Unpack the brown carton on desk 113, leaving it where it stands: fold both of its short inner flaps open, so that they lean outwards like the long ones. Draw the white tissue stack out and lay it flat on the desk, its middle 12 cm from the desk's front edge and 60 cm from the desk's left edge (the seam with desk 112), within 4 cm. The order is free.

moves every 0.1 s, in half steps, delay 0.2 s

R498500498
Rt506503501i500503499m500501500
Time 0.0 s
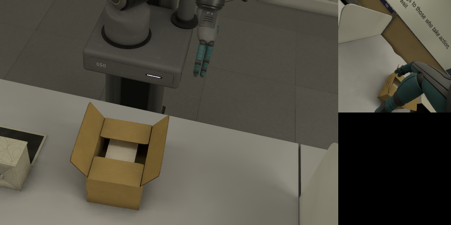C548 R537670446500600500481500402081t513490603i518589604m503590605e486612529

Rt531522501i501508497m500508499
Rt549548489i503521488m500519496
Rt544570472i504527481m500530487
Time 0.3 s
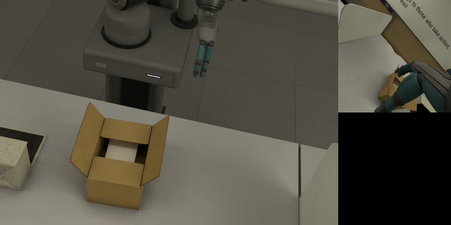C548 R537670446500600500481500402081t515491604i518590604m503590605e486612529

Rt513577460i504524481m500530483
R498498500t489558466i502515485m500517489
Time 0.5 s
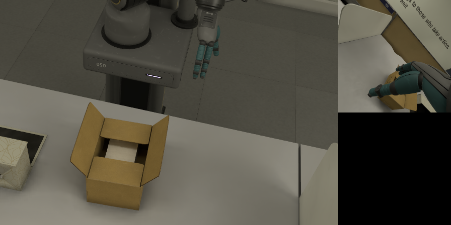C548 R537670446500600500481500402073t550516602i519601598m503602604e486612529

Rt485532480i501504496m500509492
Ri500497502
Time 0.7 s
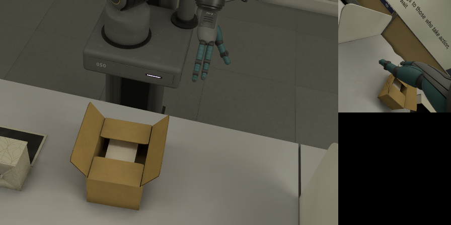C548 R537670446500600500481500402042t565565576i522617586m503622592e486612529

Rt497503499i499483510m501492505
Rt500498502i498464510m501471512
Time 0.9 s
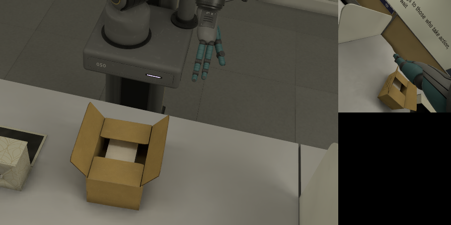C548 R537670446500600500481500402026t553583564i522619584m503626589e486612529

Rt501497503i498456502m501453508
Ri498466495m500455499
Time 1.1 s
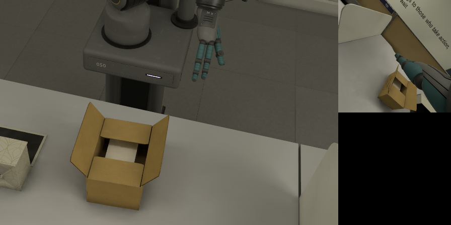C548 R537670446500600500481500402018t552585563i521609591m504622592e486612529

Rt503498501
Ri500494497
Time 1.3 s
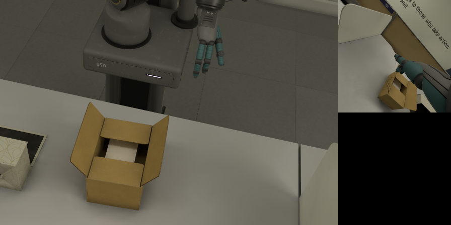C548 R537670446500600500481500402000t552583565i520579593m504590600e486612529

Rt501498501i500498499m500496498
Rt500499501
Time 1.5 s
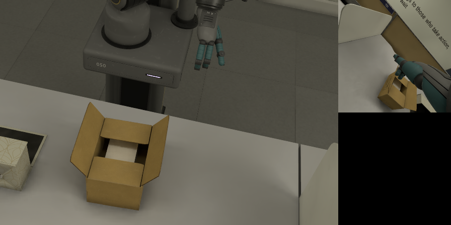C548 R537670446500600500481500402000t554582566i519569589m504573595e486612529

R490504494
R480510488502500500500
R461520475504498498500
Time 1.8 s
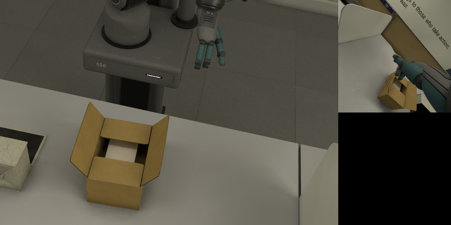C548 R537670446500600500481500402000t554581567i519568588m504571593e486612529

R439532463506498498500
R419542450506496498500
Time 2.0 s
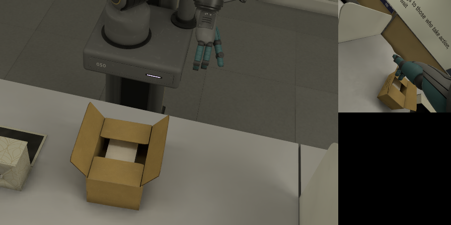C548 R536671446500600500481500402000t554580567i519568588m504571593e486612529

R401552440508496498500
R389556434508494498500
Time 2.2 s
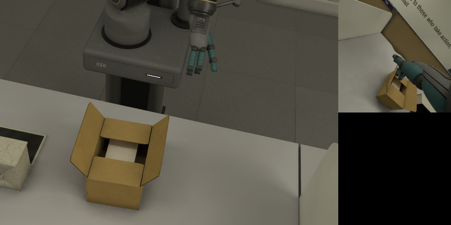C548 R532673443500600502482502402000t554580567i519568588m504571593e485612529

R383560431508496498500
R383560431508496498500
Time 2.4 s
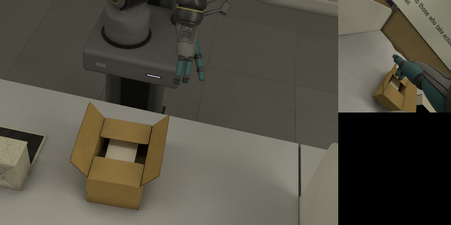C548 R524677439501600504483504402000t554580567i519568588m504571593e485612529

R387558434508496500500
R397552440508496500500
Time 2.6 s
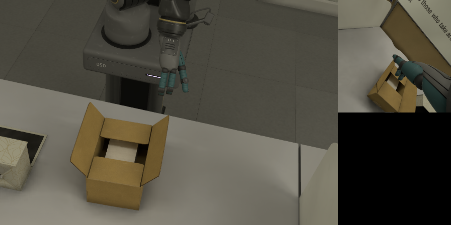C548 R516682434501600507484507401000t554580567i519568588m504571593e486612527

R411546446
R429544456504498500500
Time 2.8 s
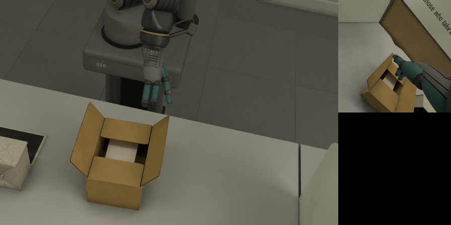C548 R508686429502600509485509401000t554580567i519568588m504571593e487612523

R445546463502498500500
R461552469
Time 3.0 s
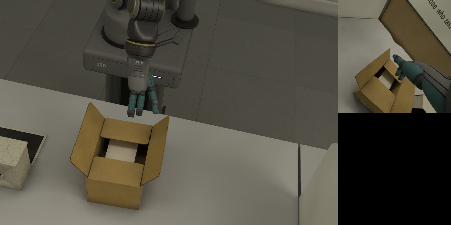C548 R501690425502599511486511402000t554580567i519568588m504571593e489612519

R475560473
R484560478
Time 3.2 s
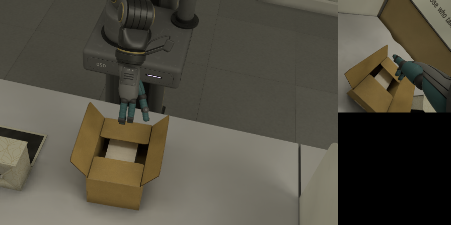C548 R497693423502599512487512402000t554580567i519568588m504571593e490612516

R490554482
R494540488
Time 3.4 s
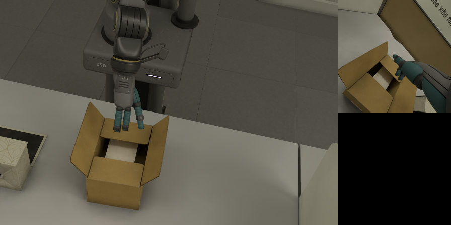C548 R495698421501599512487512402000t554580567i519568588m504571593e492613512

R496524494
R498512498
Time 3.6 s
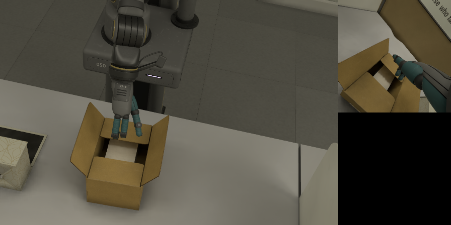C548 R495702419501599512487512402000t554580567i519568588m504571593e494613509

hold
hold
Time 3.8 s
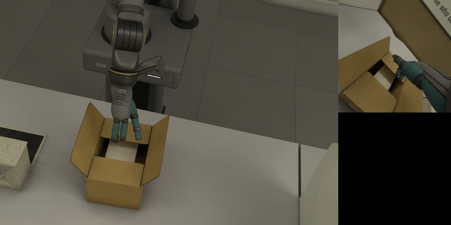C548 R494704419501599512487512402000t554580567i519568588m504571593e494614507

hold
R500516504502498498500
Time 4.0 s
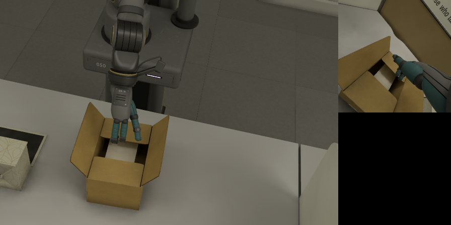C548 R494704419501599512487512402000t554580567i519568588m504571593e494614507

R500532506
R500550510
R502560510
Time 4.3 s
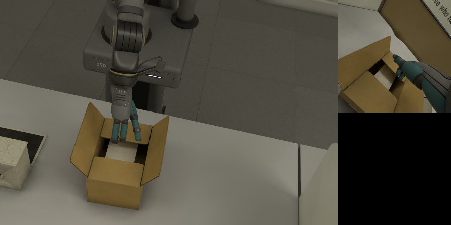C548 R494704419501599512487512402000t554580567i519568588m504571593e495614506

R502562508
R500558510
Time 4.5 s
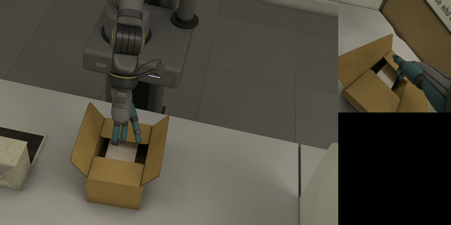C548 R495708420502599512488513402000t554580567i519568588m504571593e495614505

R502546516
R501532526
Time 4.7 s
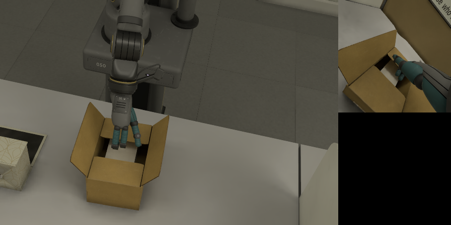C548 R495712420502599513488513402000t554580567i519568588m504571593e496615503

R503506530
R501484528
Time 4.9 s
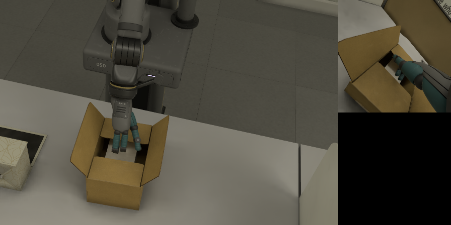C548 R495716421502599513488513402000t554580567i519568588m504571593e496616501

R501460524
R502446522
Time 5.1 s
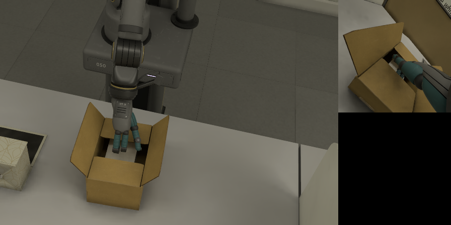C548 R495718423502599513488513402000t554580567i519568588m504571593e497615502

R501440526
R501440532502500500500
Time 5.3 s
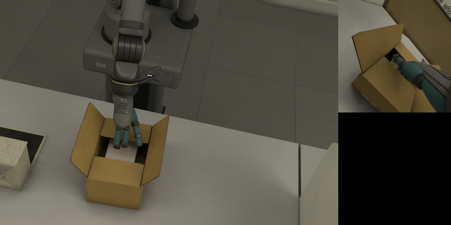C548 R495716425502599512488512402000t554580567i519568588m504571593e496614505

R501444540504500500500
R503450546508500500500
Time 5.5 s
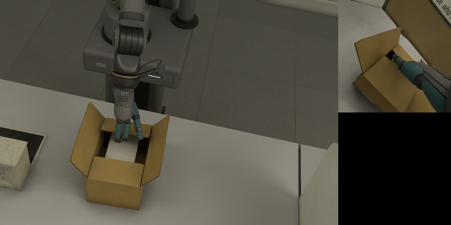C548 R496712427502599512488512401000t554580567i519568588m504571593e494613509

R505460554510500500500
R507470560512500498500e455500559
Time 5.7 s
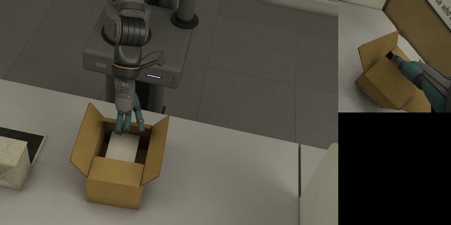C548 R496707430502599513488513402000t554580567i519568588m504571593e491612514

R507482560510500498500
R507492560510500498500
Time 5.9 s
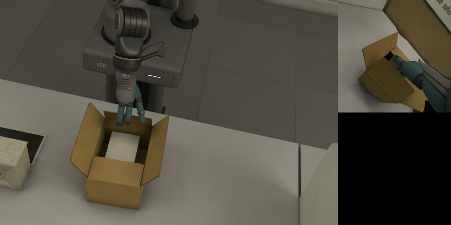C548 R496704434502599515488515402000t554580567i519568588m504571593e488612519

R505502554510500498500
R503508544
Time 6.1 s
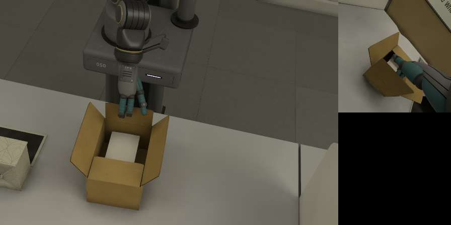C548 R497702438503598517488518402000t554580567i519568588m504571593e485612523

R500512514500500500500
R496512480492500502500
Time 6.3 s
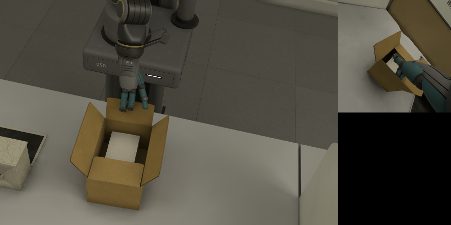C548 R498702443503598520488520403000t554580567i519568588m504571593e482612526

R491512446482500504500
R490512424474500503500
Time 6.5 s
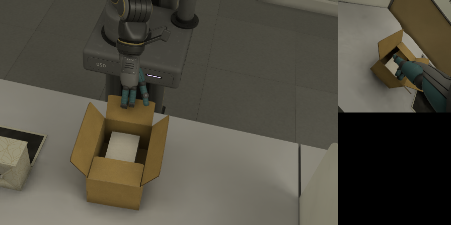C548 R498702445503598521488521403000t554580567i519568588m504571593e481613528

R490512424474500503500
R491510434478500502500
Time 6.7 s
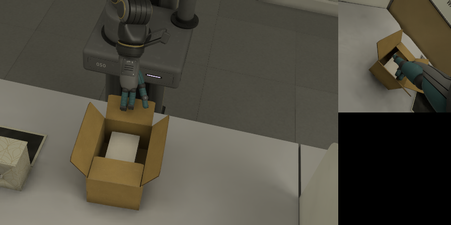C548 R497703443502598518488518402000t554580567i519568588m504571593e483612526

R493506456484500502500
hold
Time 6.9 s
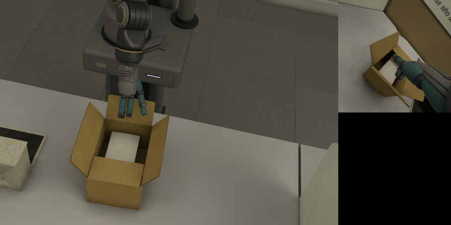C548 R497704436501599511488511401000t554580567i519568588m504571593e486612522

hold
hold
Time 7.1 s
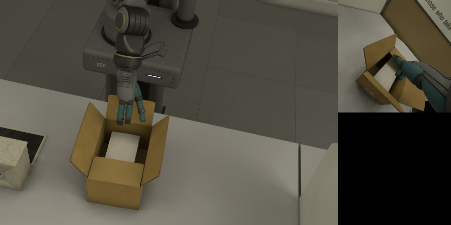C548 R496705432501600506488506401000t554580567i519568588m504571593e488612519

hold
hold
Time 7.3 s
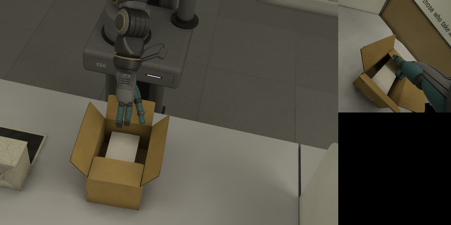C548 R496705431501600504488504401000t554580567i519568588m504571593e488612519

hold
hold
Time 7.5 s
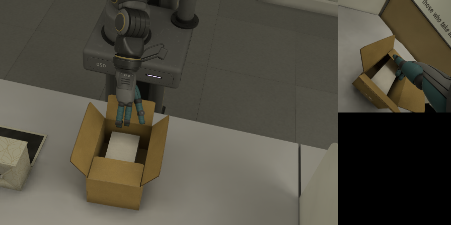C548 R496705431501600504488504401000t554580567i519568588m504571593e488612519

hold
R498498498
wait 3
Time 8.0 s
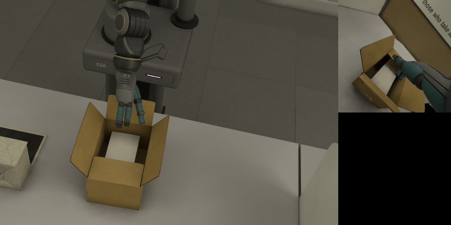C548 R496705431501600504488504401000t554580567i519568588m504571593e488612519

hold
Rt499501500i500506503m500503502
Rt497503498i501524507m500517507
Rt495504498i502539503m500535507
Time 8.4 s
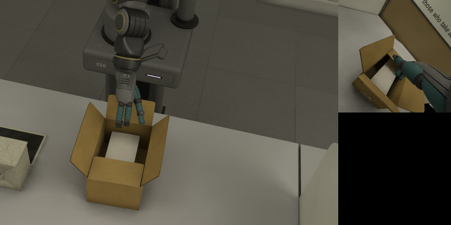C548 R496705431501600504488504401000t554580567i519568588m504571593e488612519

Rt495505496i503544491m500549494
Rt495504498i502530487m500539488
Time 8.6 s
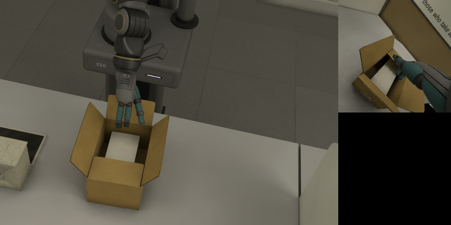C548 R496705431501600504488504401000t554581567i520575592m504575596e488612519

Rt496503498m500521489
Ri500505495m500508493
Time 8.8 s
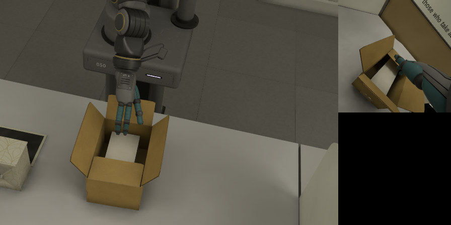C548 R496705431501600504488504401008t550584565i521605593m504604601e488612519

Rm500505495
R498502500i500502498
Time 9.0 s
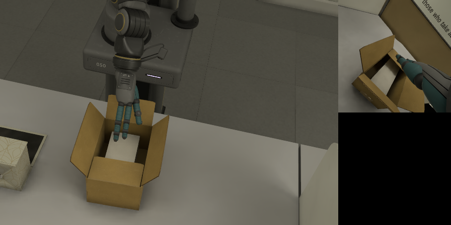C548 R496705431501600504488504401022t548586563i522618584m504624591e488612519

R498516500i500501499
R498534498
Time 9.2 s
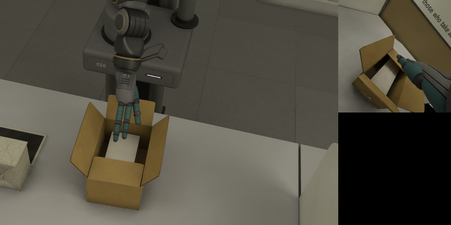C548 R496705431501600504488504401023t546587563i522619582m504626588e488612519

R498556496
R498570492
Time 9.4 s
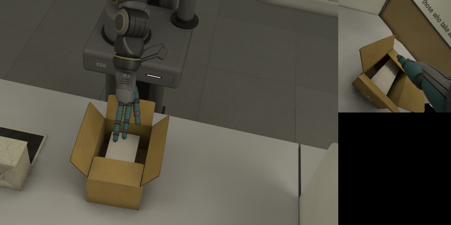C548 R496705431501600504488504401025t546587563i522621581m504628586e488612518

R498570486
R496562478
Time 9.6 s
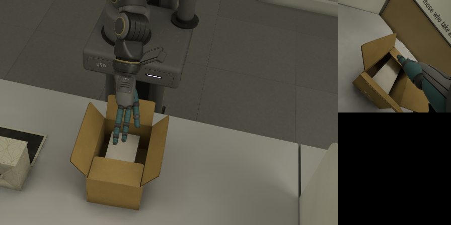C548 R496709430500600504488504401025t546587563i522620581m504628586e490612516

R497544470
R495524464
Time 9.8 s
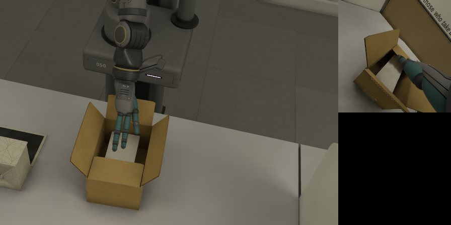C548 R495714430500600504488504401025t546587563i522620581m504628586e493613511

R495494468
R495468476
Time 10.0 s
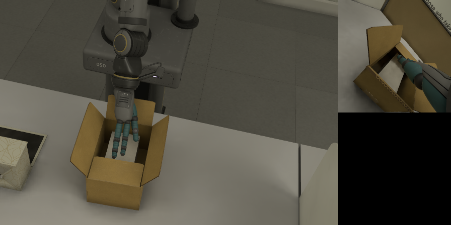C548 R495719428500600504488504401025t546587563i522620581m504628586e496614506

R494448482
R496436482
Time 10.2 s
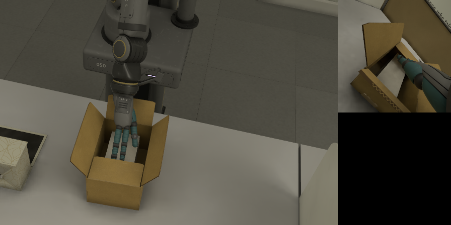C548 R495720425500600504488504401025t546587563i522620581m504628586e496615504

R497436474
R497438466
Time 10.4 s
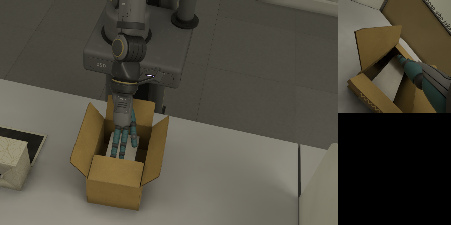C548 R495716424501600504488504401025t546587563i522620581m504628586e494614505

R495446458
R493454450
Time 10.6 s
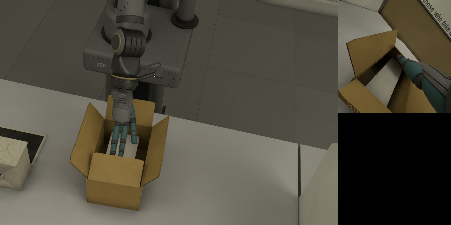C548 R494711422500600504487504401025t546587563i522620581m504628586e492614507

R491466442
R489478436
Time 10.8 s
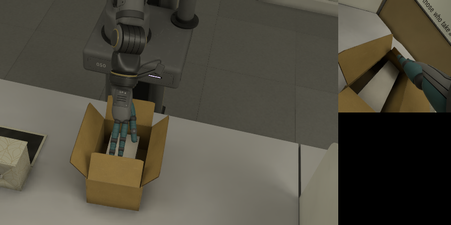C548 R494707419500600504488504401025t546587563i522620581m504628586e492614507

R491490438
R491500442
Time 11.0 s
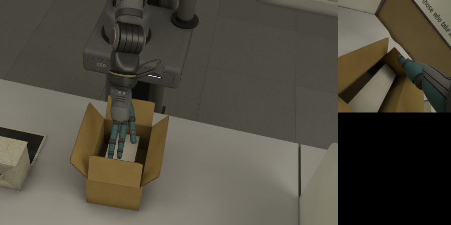C548 R494704415500600504488504401025t546587563i522620581m504628586e492614506

R493506454
R495506466
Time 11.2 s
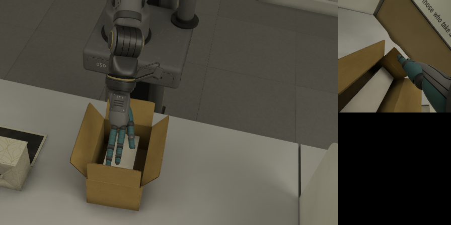C548 R493703410501600504488504401025t546587563i522620581m504628586e491615502

R498488496
R501470524
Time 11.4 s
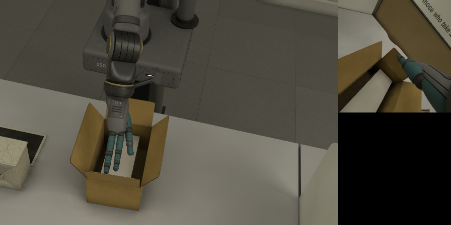C548 R493703407501600504488504401025t546587563i522620581m504628586e491616499

R503458540
R503460542
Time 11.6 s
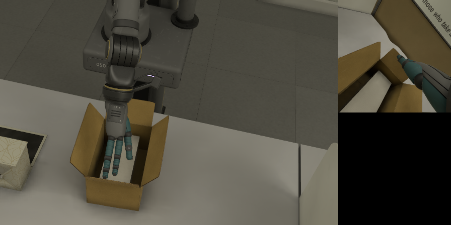C548 R492703405501600504488504401025t546587563i522620581m504628586e491617497

R503472530
hold
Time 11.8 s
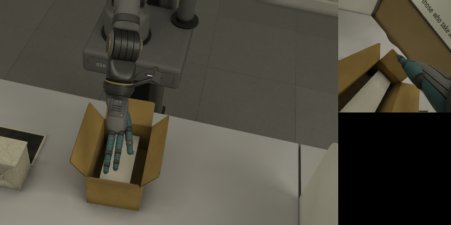C548 R493700407501600504488504401025t546587563i522620581m504628586e491615501

hold
hold
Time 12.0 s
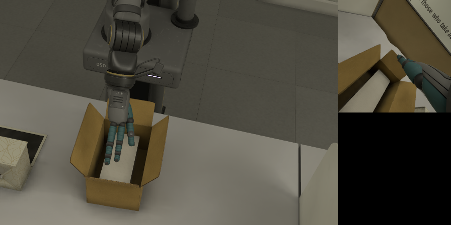C548 R493698410501600504488504401025t546587563i522620581m504628586e491614505

hold
hold
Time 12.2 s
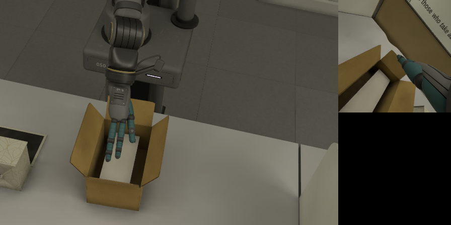C548 R493697411501600504488504401025t546587563i522620581m504628586e491614506

Rt509494504i499496505m500498502
Rt519473517i498487513m500490509
R498500500t513447532i496477519m500476516
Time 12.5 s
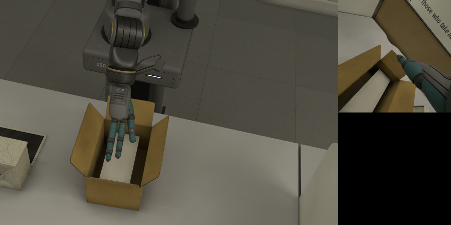C548 R493697411501600504488504401025t546587563i522620581m504628586e491614506

Rt485426538i497477516m500470516
Rt452423527i497480511m500471511
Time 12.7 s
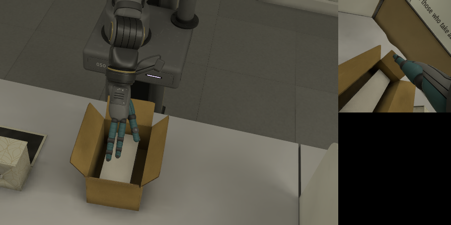C548 R493697411501600504488504401031t559575571i521614589m504623591e491614506

Rt456447513i499488506
Rt468471500
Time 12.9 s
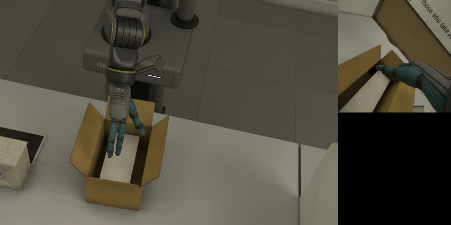C548 R493697411501600504488504401057t556531598i519598600m504603602e491614506

Rt487488497
R498498500500504500500t493498499i500496501m500496500
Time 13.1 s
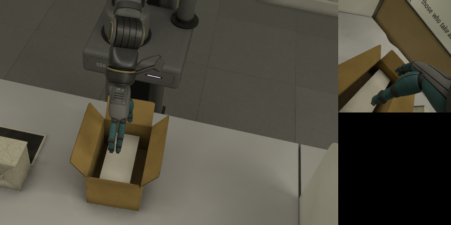C548 R493697411501600504488504401081t523497605i518591603m504591605e491614506

R498498500498520496500i500497501
R498500500494540494500
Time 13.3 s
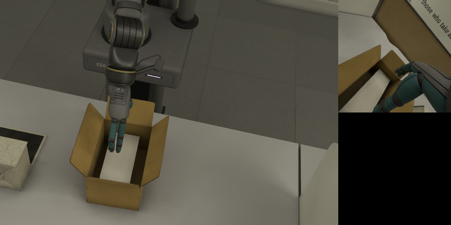C548 R493697411501600504488504401081t515491604i518590604m504590605e491614506

R500500500492562490500
R500502498490578488500
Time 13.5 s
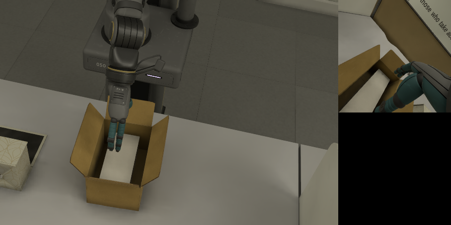C548 R493697411501600503484504401081t513492604i518587605m504587605e491614506

R500500498488588486500
R500500498488594486500
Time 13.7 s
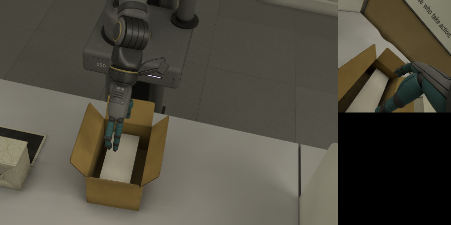C548 R493697411504600501468503405081t513492604i518587605m504587605e492614506

R500500498488596486500
R502500498488596486500
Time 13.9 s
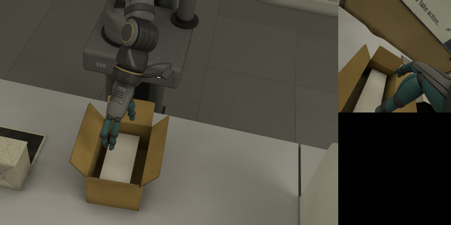C548 R494697411508600498448502414081t513492604i518587605m504587605e493614506

R500500498488596486500
R502500498488596488500
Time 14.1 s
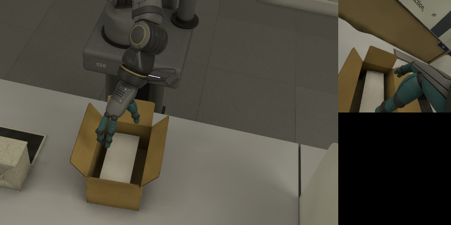C548 R494697411510599493429502430081t513492604i518587605m504587605e495614504

R502500500488596486500
R504502500488594488500
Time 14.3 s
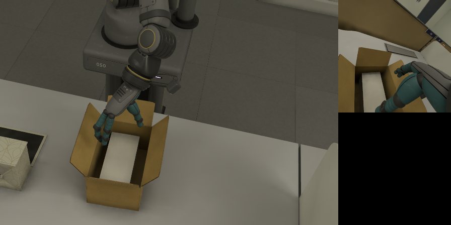C548 R494697411511598487414503449081t513492604i518587605m504587605e497615502

R502502500490586488500
R502502500492572490500
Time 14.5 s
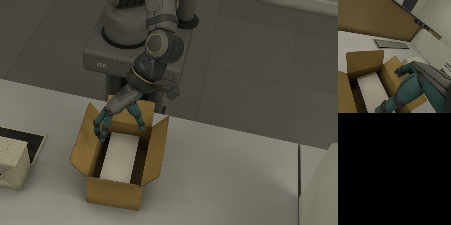C548 R494697410511598481404505472081t513492604i518587605m504587605e499617499

R500500500494550492500
R500500500
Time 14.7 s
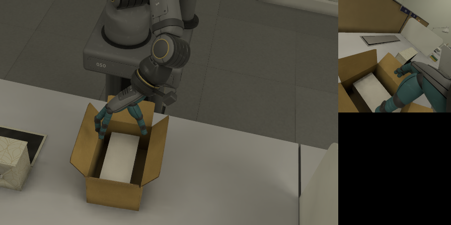C548 R494698410509597476400507494081t513492604i518587605m504587605e501618496

R500500500
hold
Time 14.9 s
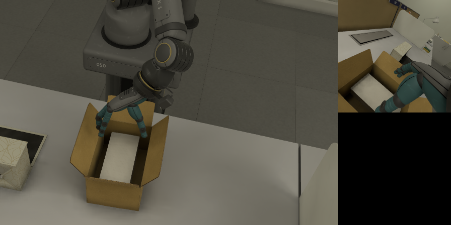C548 R495698410507596474401510507081t513492604i518587605m504587605e502619494

hold
hold
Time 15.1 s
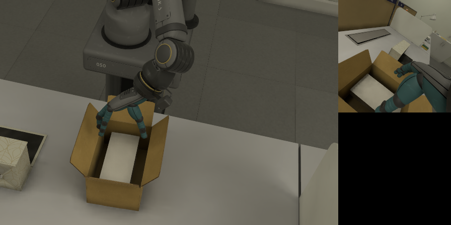C548 R495698410507596473401510510081t513492604i518587605m504587605e502620493

R498514500
R496532498
R496558498500498500500
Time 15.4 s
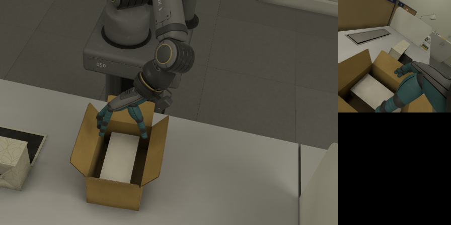C548 R495698410507596473401510510081t513492604i518587605m504587605e502620493

R496578498
R496592500
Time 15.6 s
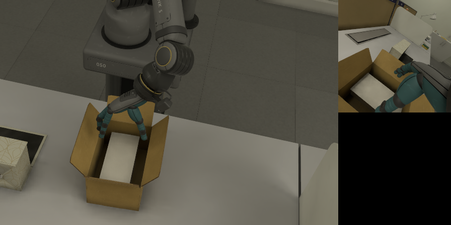C548 R495700410507596473401510510081t513492604i518587605m504587605e503620493

R498594500
R498586500
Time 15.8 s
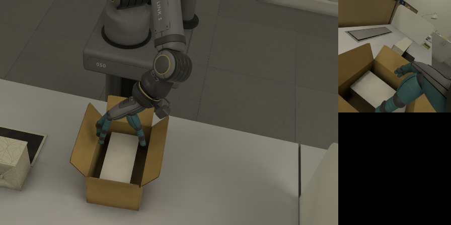C548 R494706410507596473401510510081t513492604i518587605m504587605e503621491

R498574500
R498562500
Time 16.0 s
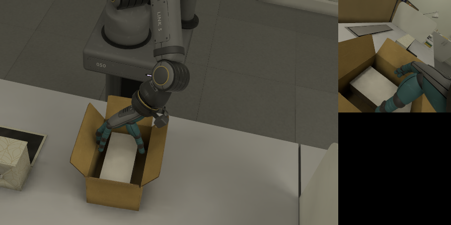C548 R494713410507596473401510510081t513492604i518587605m504587605e505623488

R498554500m499500500
R498548500
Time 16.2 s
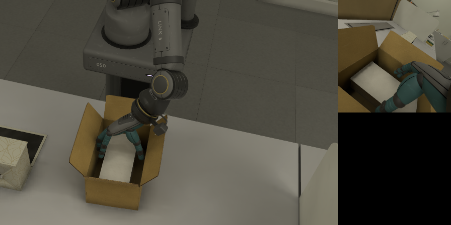C548 R494719410507596473401510509081t513492604i518587605m504587605e506625486

R498542500
R498530500
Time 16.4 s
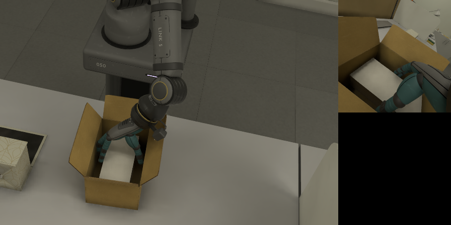C548 R494723410507596473401510510081t513492604i518587605m504587605e507627484

hold
hold
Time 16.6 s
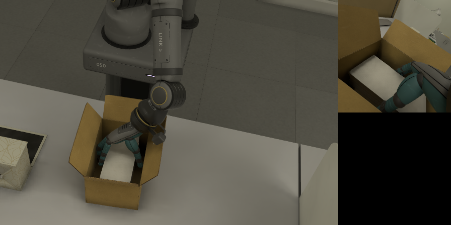C548 R494726410507596473401510510081t513492604i518587605m503587605e508628482

hold
hold
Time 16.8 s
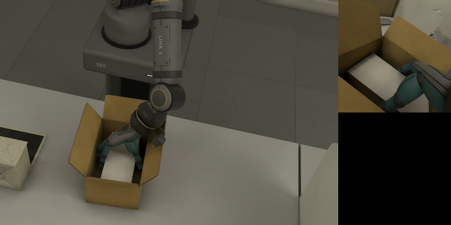C548 R494728410507596473401510510081t513492604i518587605m503587605e508629482

Rt500505500i500496500m500497500
Rt500511500i500491500m500491500
Rt500514500i500487500m500488500
Rt500508500i500488500m500488500
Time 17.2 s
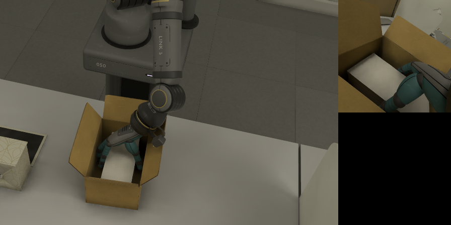C548 R494728410507596473401510510080t513493604i518586605m503586605e508629481

Rt500507500i500494500m500495500
Rt500502500i500494500m500495500
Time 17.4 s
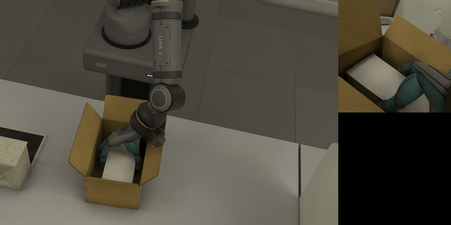C548 R494728410507596473401510510067t513500604i518579605m503580605e508629481

Rm500495500
hold
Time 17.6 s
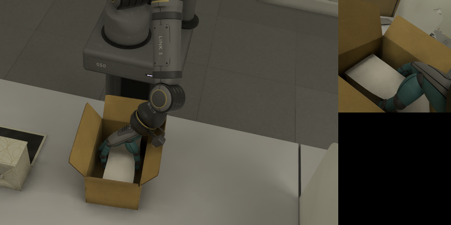C548 R494728410507596473401510509062t513501604i518576605m503576605e508629481

hold
Rt499506501m500499500
Rt500511501i500494501m500498500
Rt500515500i500491500m500496499
R498496502t500515500
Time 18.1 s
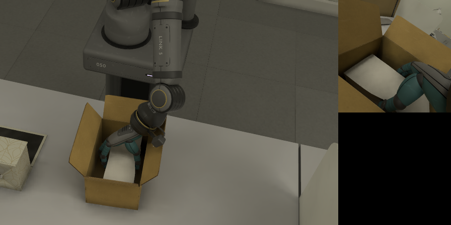C548 R494728410507596473401510509062t513501604i518574605m503575606e508629481

R498486502
R498470502t500512500i500492500m500496500
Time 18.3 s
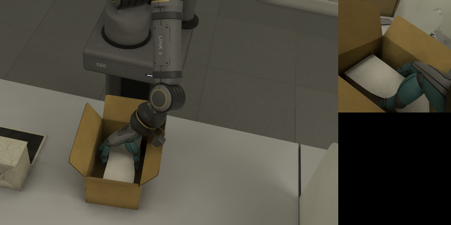C548 R494728410507596473401510509057t513504605i518572605m503575605e508629481

R498450500m500495500
R498434500t500512500
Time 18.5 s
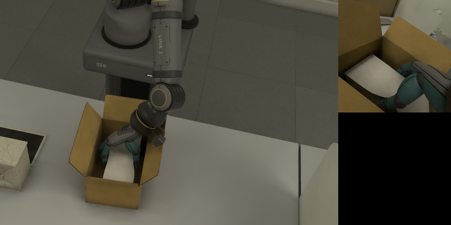C548 R494727410507596473401510509054t513506605i518572605m503574605e508629482

R498410500
R498392502
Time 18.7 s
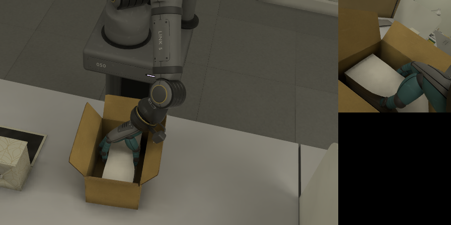C548 R494723410507596473401510509053t513507605i518571605m503574605e508628483

R498374502t501511499
R498366500
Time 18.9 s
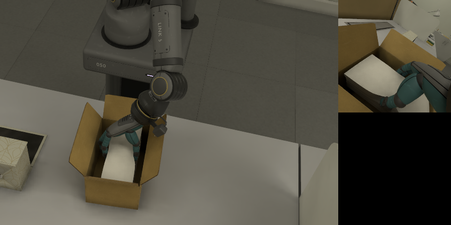C548 R494717410507596473401510509052t513507605i518571605m503574605e507626485

R498368500i500493499
R498378500i500492499m500495499
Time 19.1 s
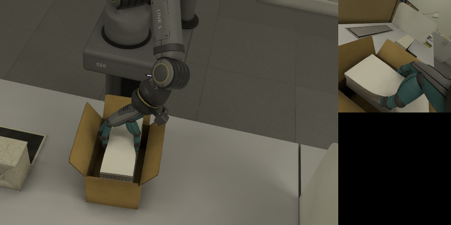C548 R494708410507596473401510509051t513508605i518571605m503574605e505623489

R498400500
R498424500t500509500
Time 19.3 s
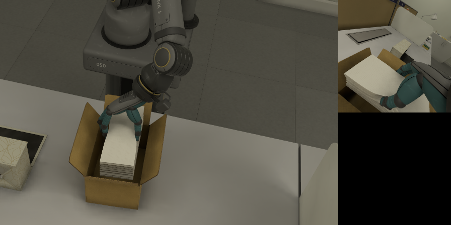C548 R494698410507596473401510509051t513508605i518570605m503574605e503620493

R498454500t500508500i500495500m500496500
Rt500506500
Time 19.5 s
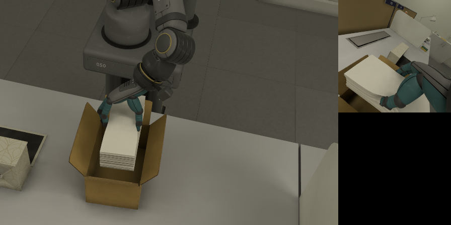C548 R494690410507596473401510509050t513508605i518570605m503573605e502619495

R498490500t500508499
Rt501512499i499492500m500495500
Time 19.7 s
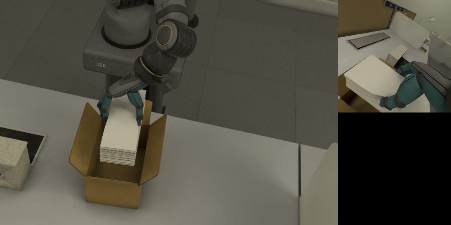C548 R494686410507596473401510509052t513507605i518570605m503573605e501618497

hold
hold
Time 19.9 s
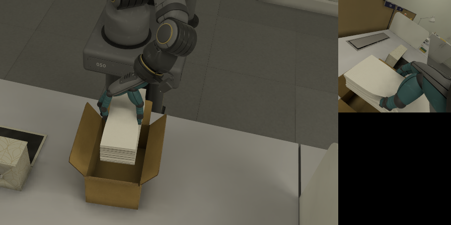C548 R494686410507596473401510509053t513506605i518570605m503573605e501618497

R488498512500502500500t500510499i500494499
R473498527500504500500t500508500i500495500
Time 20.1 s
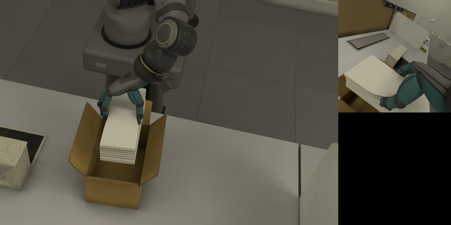C548 R494686410507596473401510509051t513507604i517569606m503573606e501618497

R451498553500508500500t500507500i500496500m500497500
R428500574500510500500t500505500i500497500
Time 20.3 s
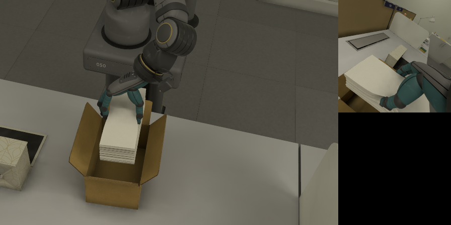C548 R494686411507596473401510510051t513508604i517569605m503573606e501618497

R410500594500512500500t500507500i500495500
R400500608502514500500t501511499i500492499m500495499
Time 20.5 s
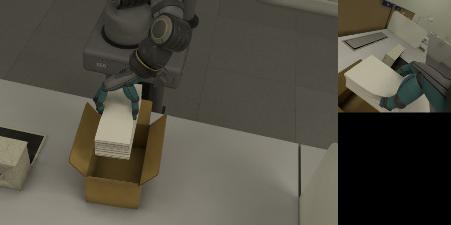C548 R490686414507596473401510512053t513506604i517570606m503573606e499617499

R395500614502514500500t501514499i500491499m500494499
R398500612502514500500
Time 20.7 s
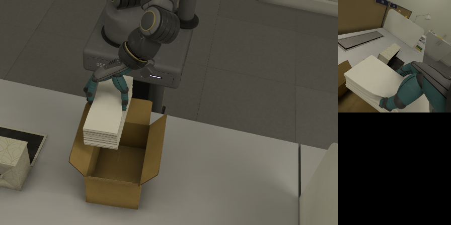C548 R484686421506596472402510515053t513506604i517571606m503573606e496614505

R410502600502512500500t500512499
R424504582502512500500t500509500i500495500m500496499
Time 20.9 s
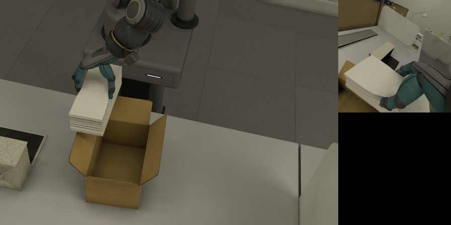C548 R476686430505596472402510518051t513507604i517569605m503572606e492613512

R443514563t500507500i500496500m500497499
R455526545500506500500t500505500i500497500
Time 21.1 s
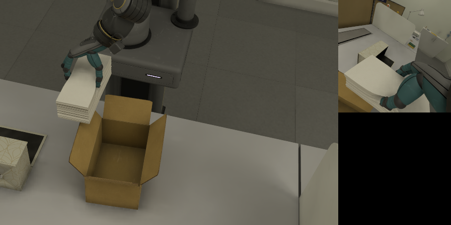C548 R469686438504596472403510521050t513508604i517569605m503572606e489612520

R471546529500504500500t500505500m500497500
R484564516t501508500i500495500
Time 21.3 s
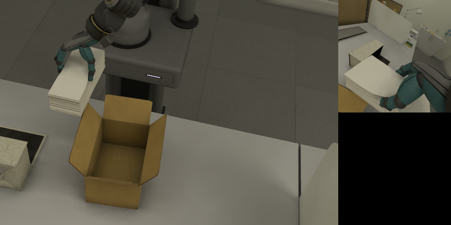C548 R465687443503596472403510524052t512507604i517570605m503573605e487612525

R492586506t501513499i500492499m500495499
R496604502t501515499i500491499m500494499
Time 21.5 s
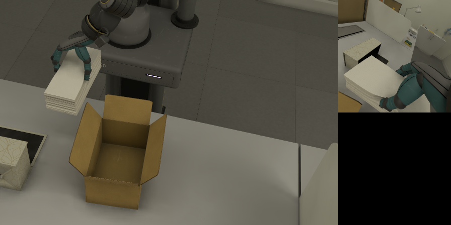C548 R462690445503596472404510524054t512505604i518570605m503573605e486612526

R498616500
R500620502t500512500i500493500
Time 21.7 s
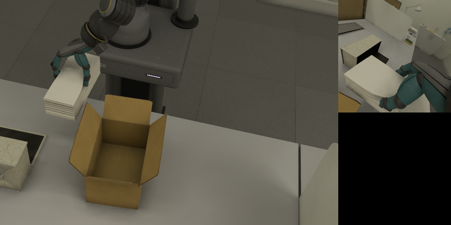C548 R462696445503596472404510525052t513507604i518570605m503573605e487612524

R500618500t500508500i500495500m500496500
R500612502t500506500i500496500m500497500
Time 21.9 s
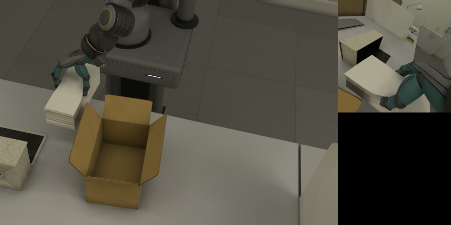C548 R462705445503596472404510525050t513508604i518569605m503572605e489612519

R500596502t500505500i500496500
R500578500i500496500
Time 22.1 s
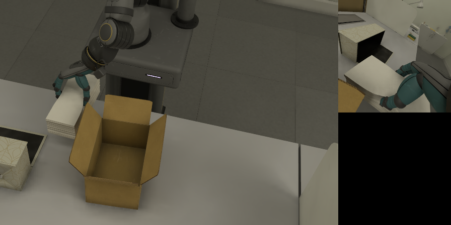C548 R462714445503596472404510525051t513507605i518569605m503572605e491613513

R498560500t501509500i500494500
R498546500t501514499i500491499m500494499
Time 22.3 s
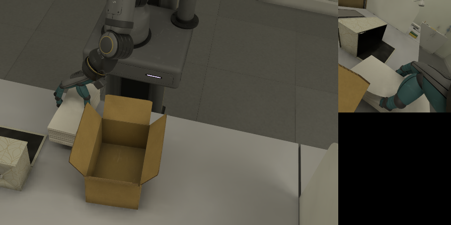C548 R462722446503596472404510525053t512506605i518570605m503573606e492614506

R498530500
Rt501514499
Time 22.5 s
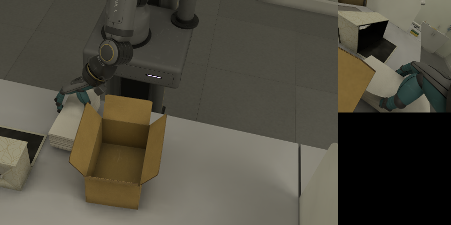C548 R462726446503596472404510525053t513506605i518570606m503573606e494615501

R500506500t500512499i500493499
Rt500508500i500495500m500497500
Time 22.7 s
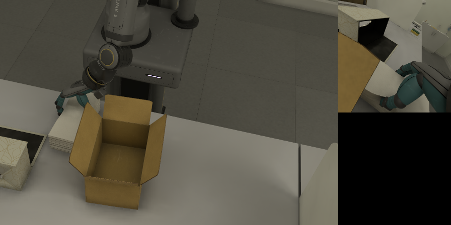C548 R462729446503596472404510525050t513508604i518569605m503572605e495617498

Rt500506500i500497500
Rt500505500
Rt500505500i500497500m500497500
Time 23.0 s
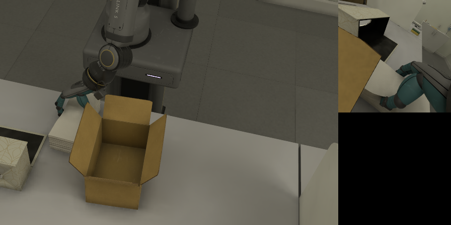C548 R462729446503596472404510525051t513507605i518569605m503572606e495617497

Rt500503501i500499501m500499500
Rt500495501i500508501m500507500
Rt500488500i500516500m500514500
Rt500487498i500516498m500515499
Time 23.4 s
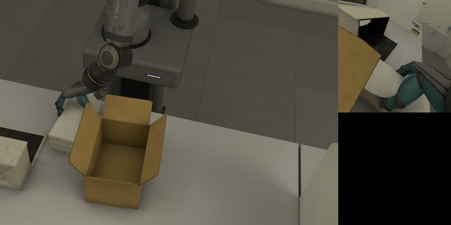C548 R462729446503596472404510525055t513504605i518571606m503573606e495617497

R498500498t500489497i500512497m500512499
Rt500492497i500505498m500505499
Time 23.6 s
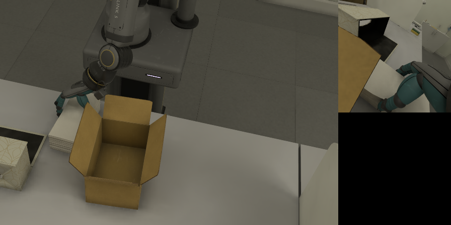C548 R462729446503596472404510525068t513498605i518578606m503579606e495617497

Rt500497499i500501500
Rt500500501
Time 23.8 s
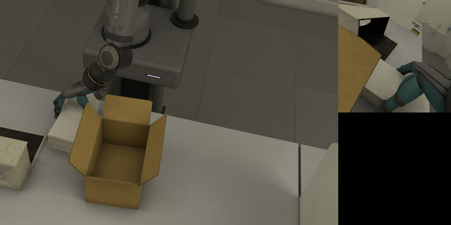C548 R462729446503596472404510525081t513491604i518588604m503588605e495617497

Rt500502501
hold
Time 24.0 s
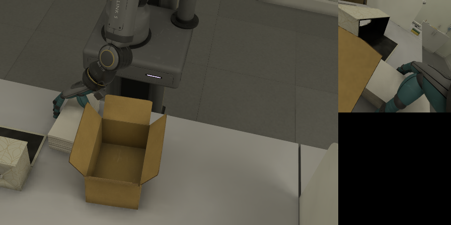C548 R462729445503596472404510525081t513488602i518590604m503590605e495617497

hold
hold
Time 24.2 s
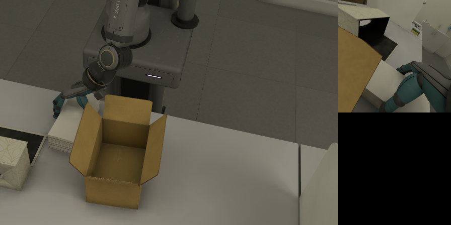C548 R462729445503596472404510525081t513488603i518589604m503590605e495617497

R498490500
R498476500
R498460500
R500444500
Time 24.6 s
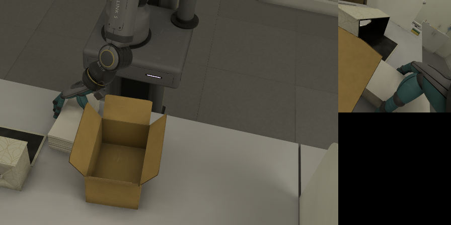C548 R462729445503596472404510525081t513490603i518589604m503590605e495617497

R500426500
R500404500
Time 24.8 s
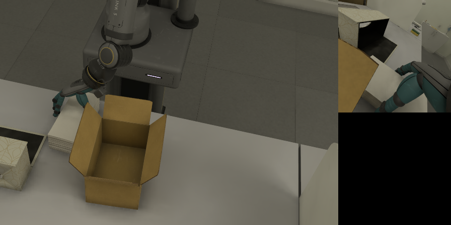C548 R462726445503596472404510525081t513490603i518589604m503590605e494616500

R500392500
R500388500
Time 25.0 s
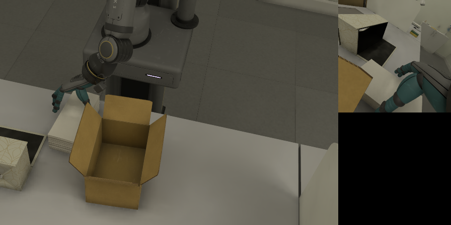C548 R462722445503596472404510525081t513490603i518589604m503590605e493614504

R500400500
R498420500
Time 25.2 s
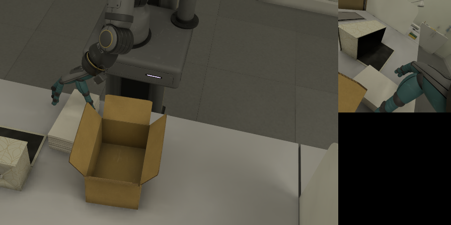C548 R462714445503596472404510525081t513490603i518589604m503590605e491613511

R498446500
R498470500
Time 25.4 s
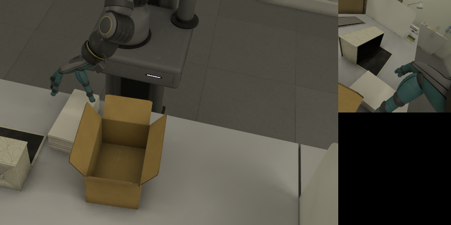C548 R462706445503596472404510525081t513490603i518589604m503590605e489612517

hold
hold
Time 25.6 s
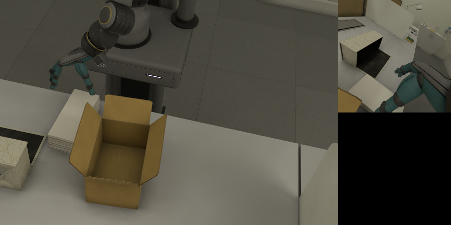C548 R462701446503596472404510525081t513490603i518589604m503590605e488612521

hold
hold
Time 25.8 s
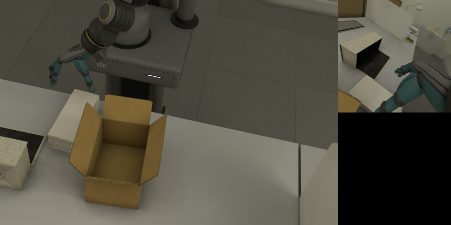C548 R462699446503596472404510525081t513490603i518589604m503590605e488612522

hold
hold
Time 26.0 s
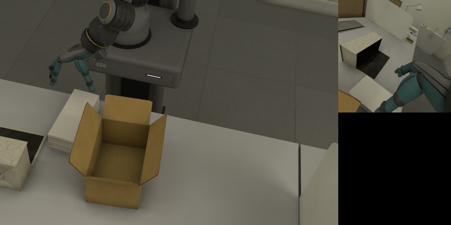C548 R462699446503596472404510525081t513490603i518589604m503590605e488612522

hold
hold
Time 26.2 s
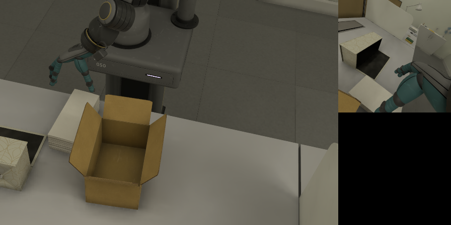C548 R462699446503596472404510525081t513490603i518589604m503590605e488612522

hold
hold
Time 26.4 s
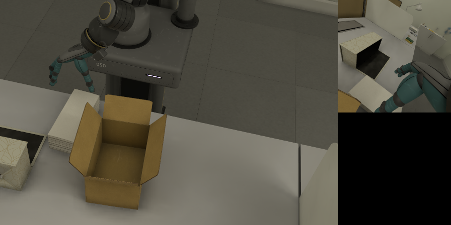C548 R462699446503596472404510525081t513490603i518589604m503590605e488612522

hold
hold
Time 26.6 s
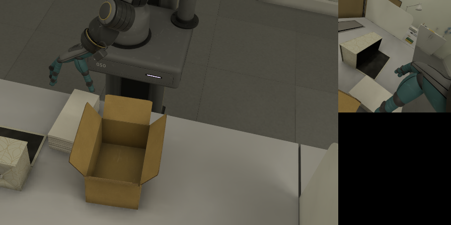C548 R462699446503596472404510525081t513490603i518589604m503590605e488612522

done
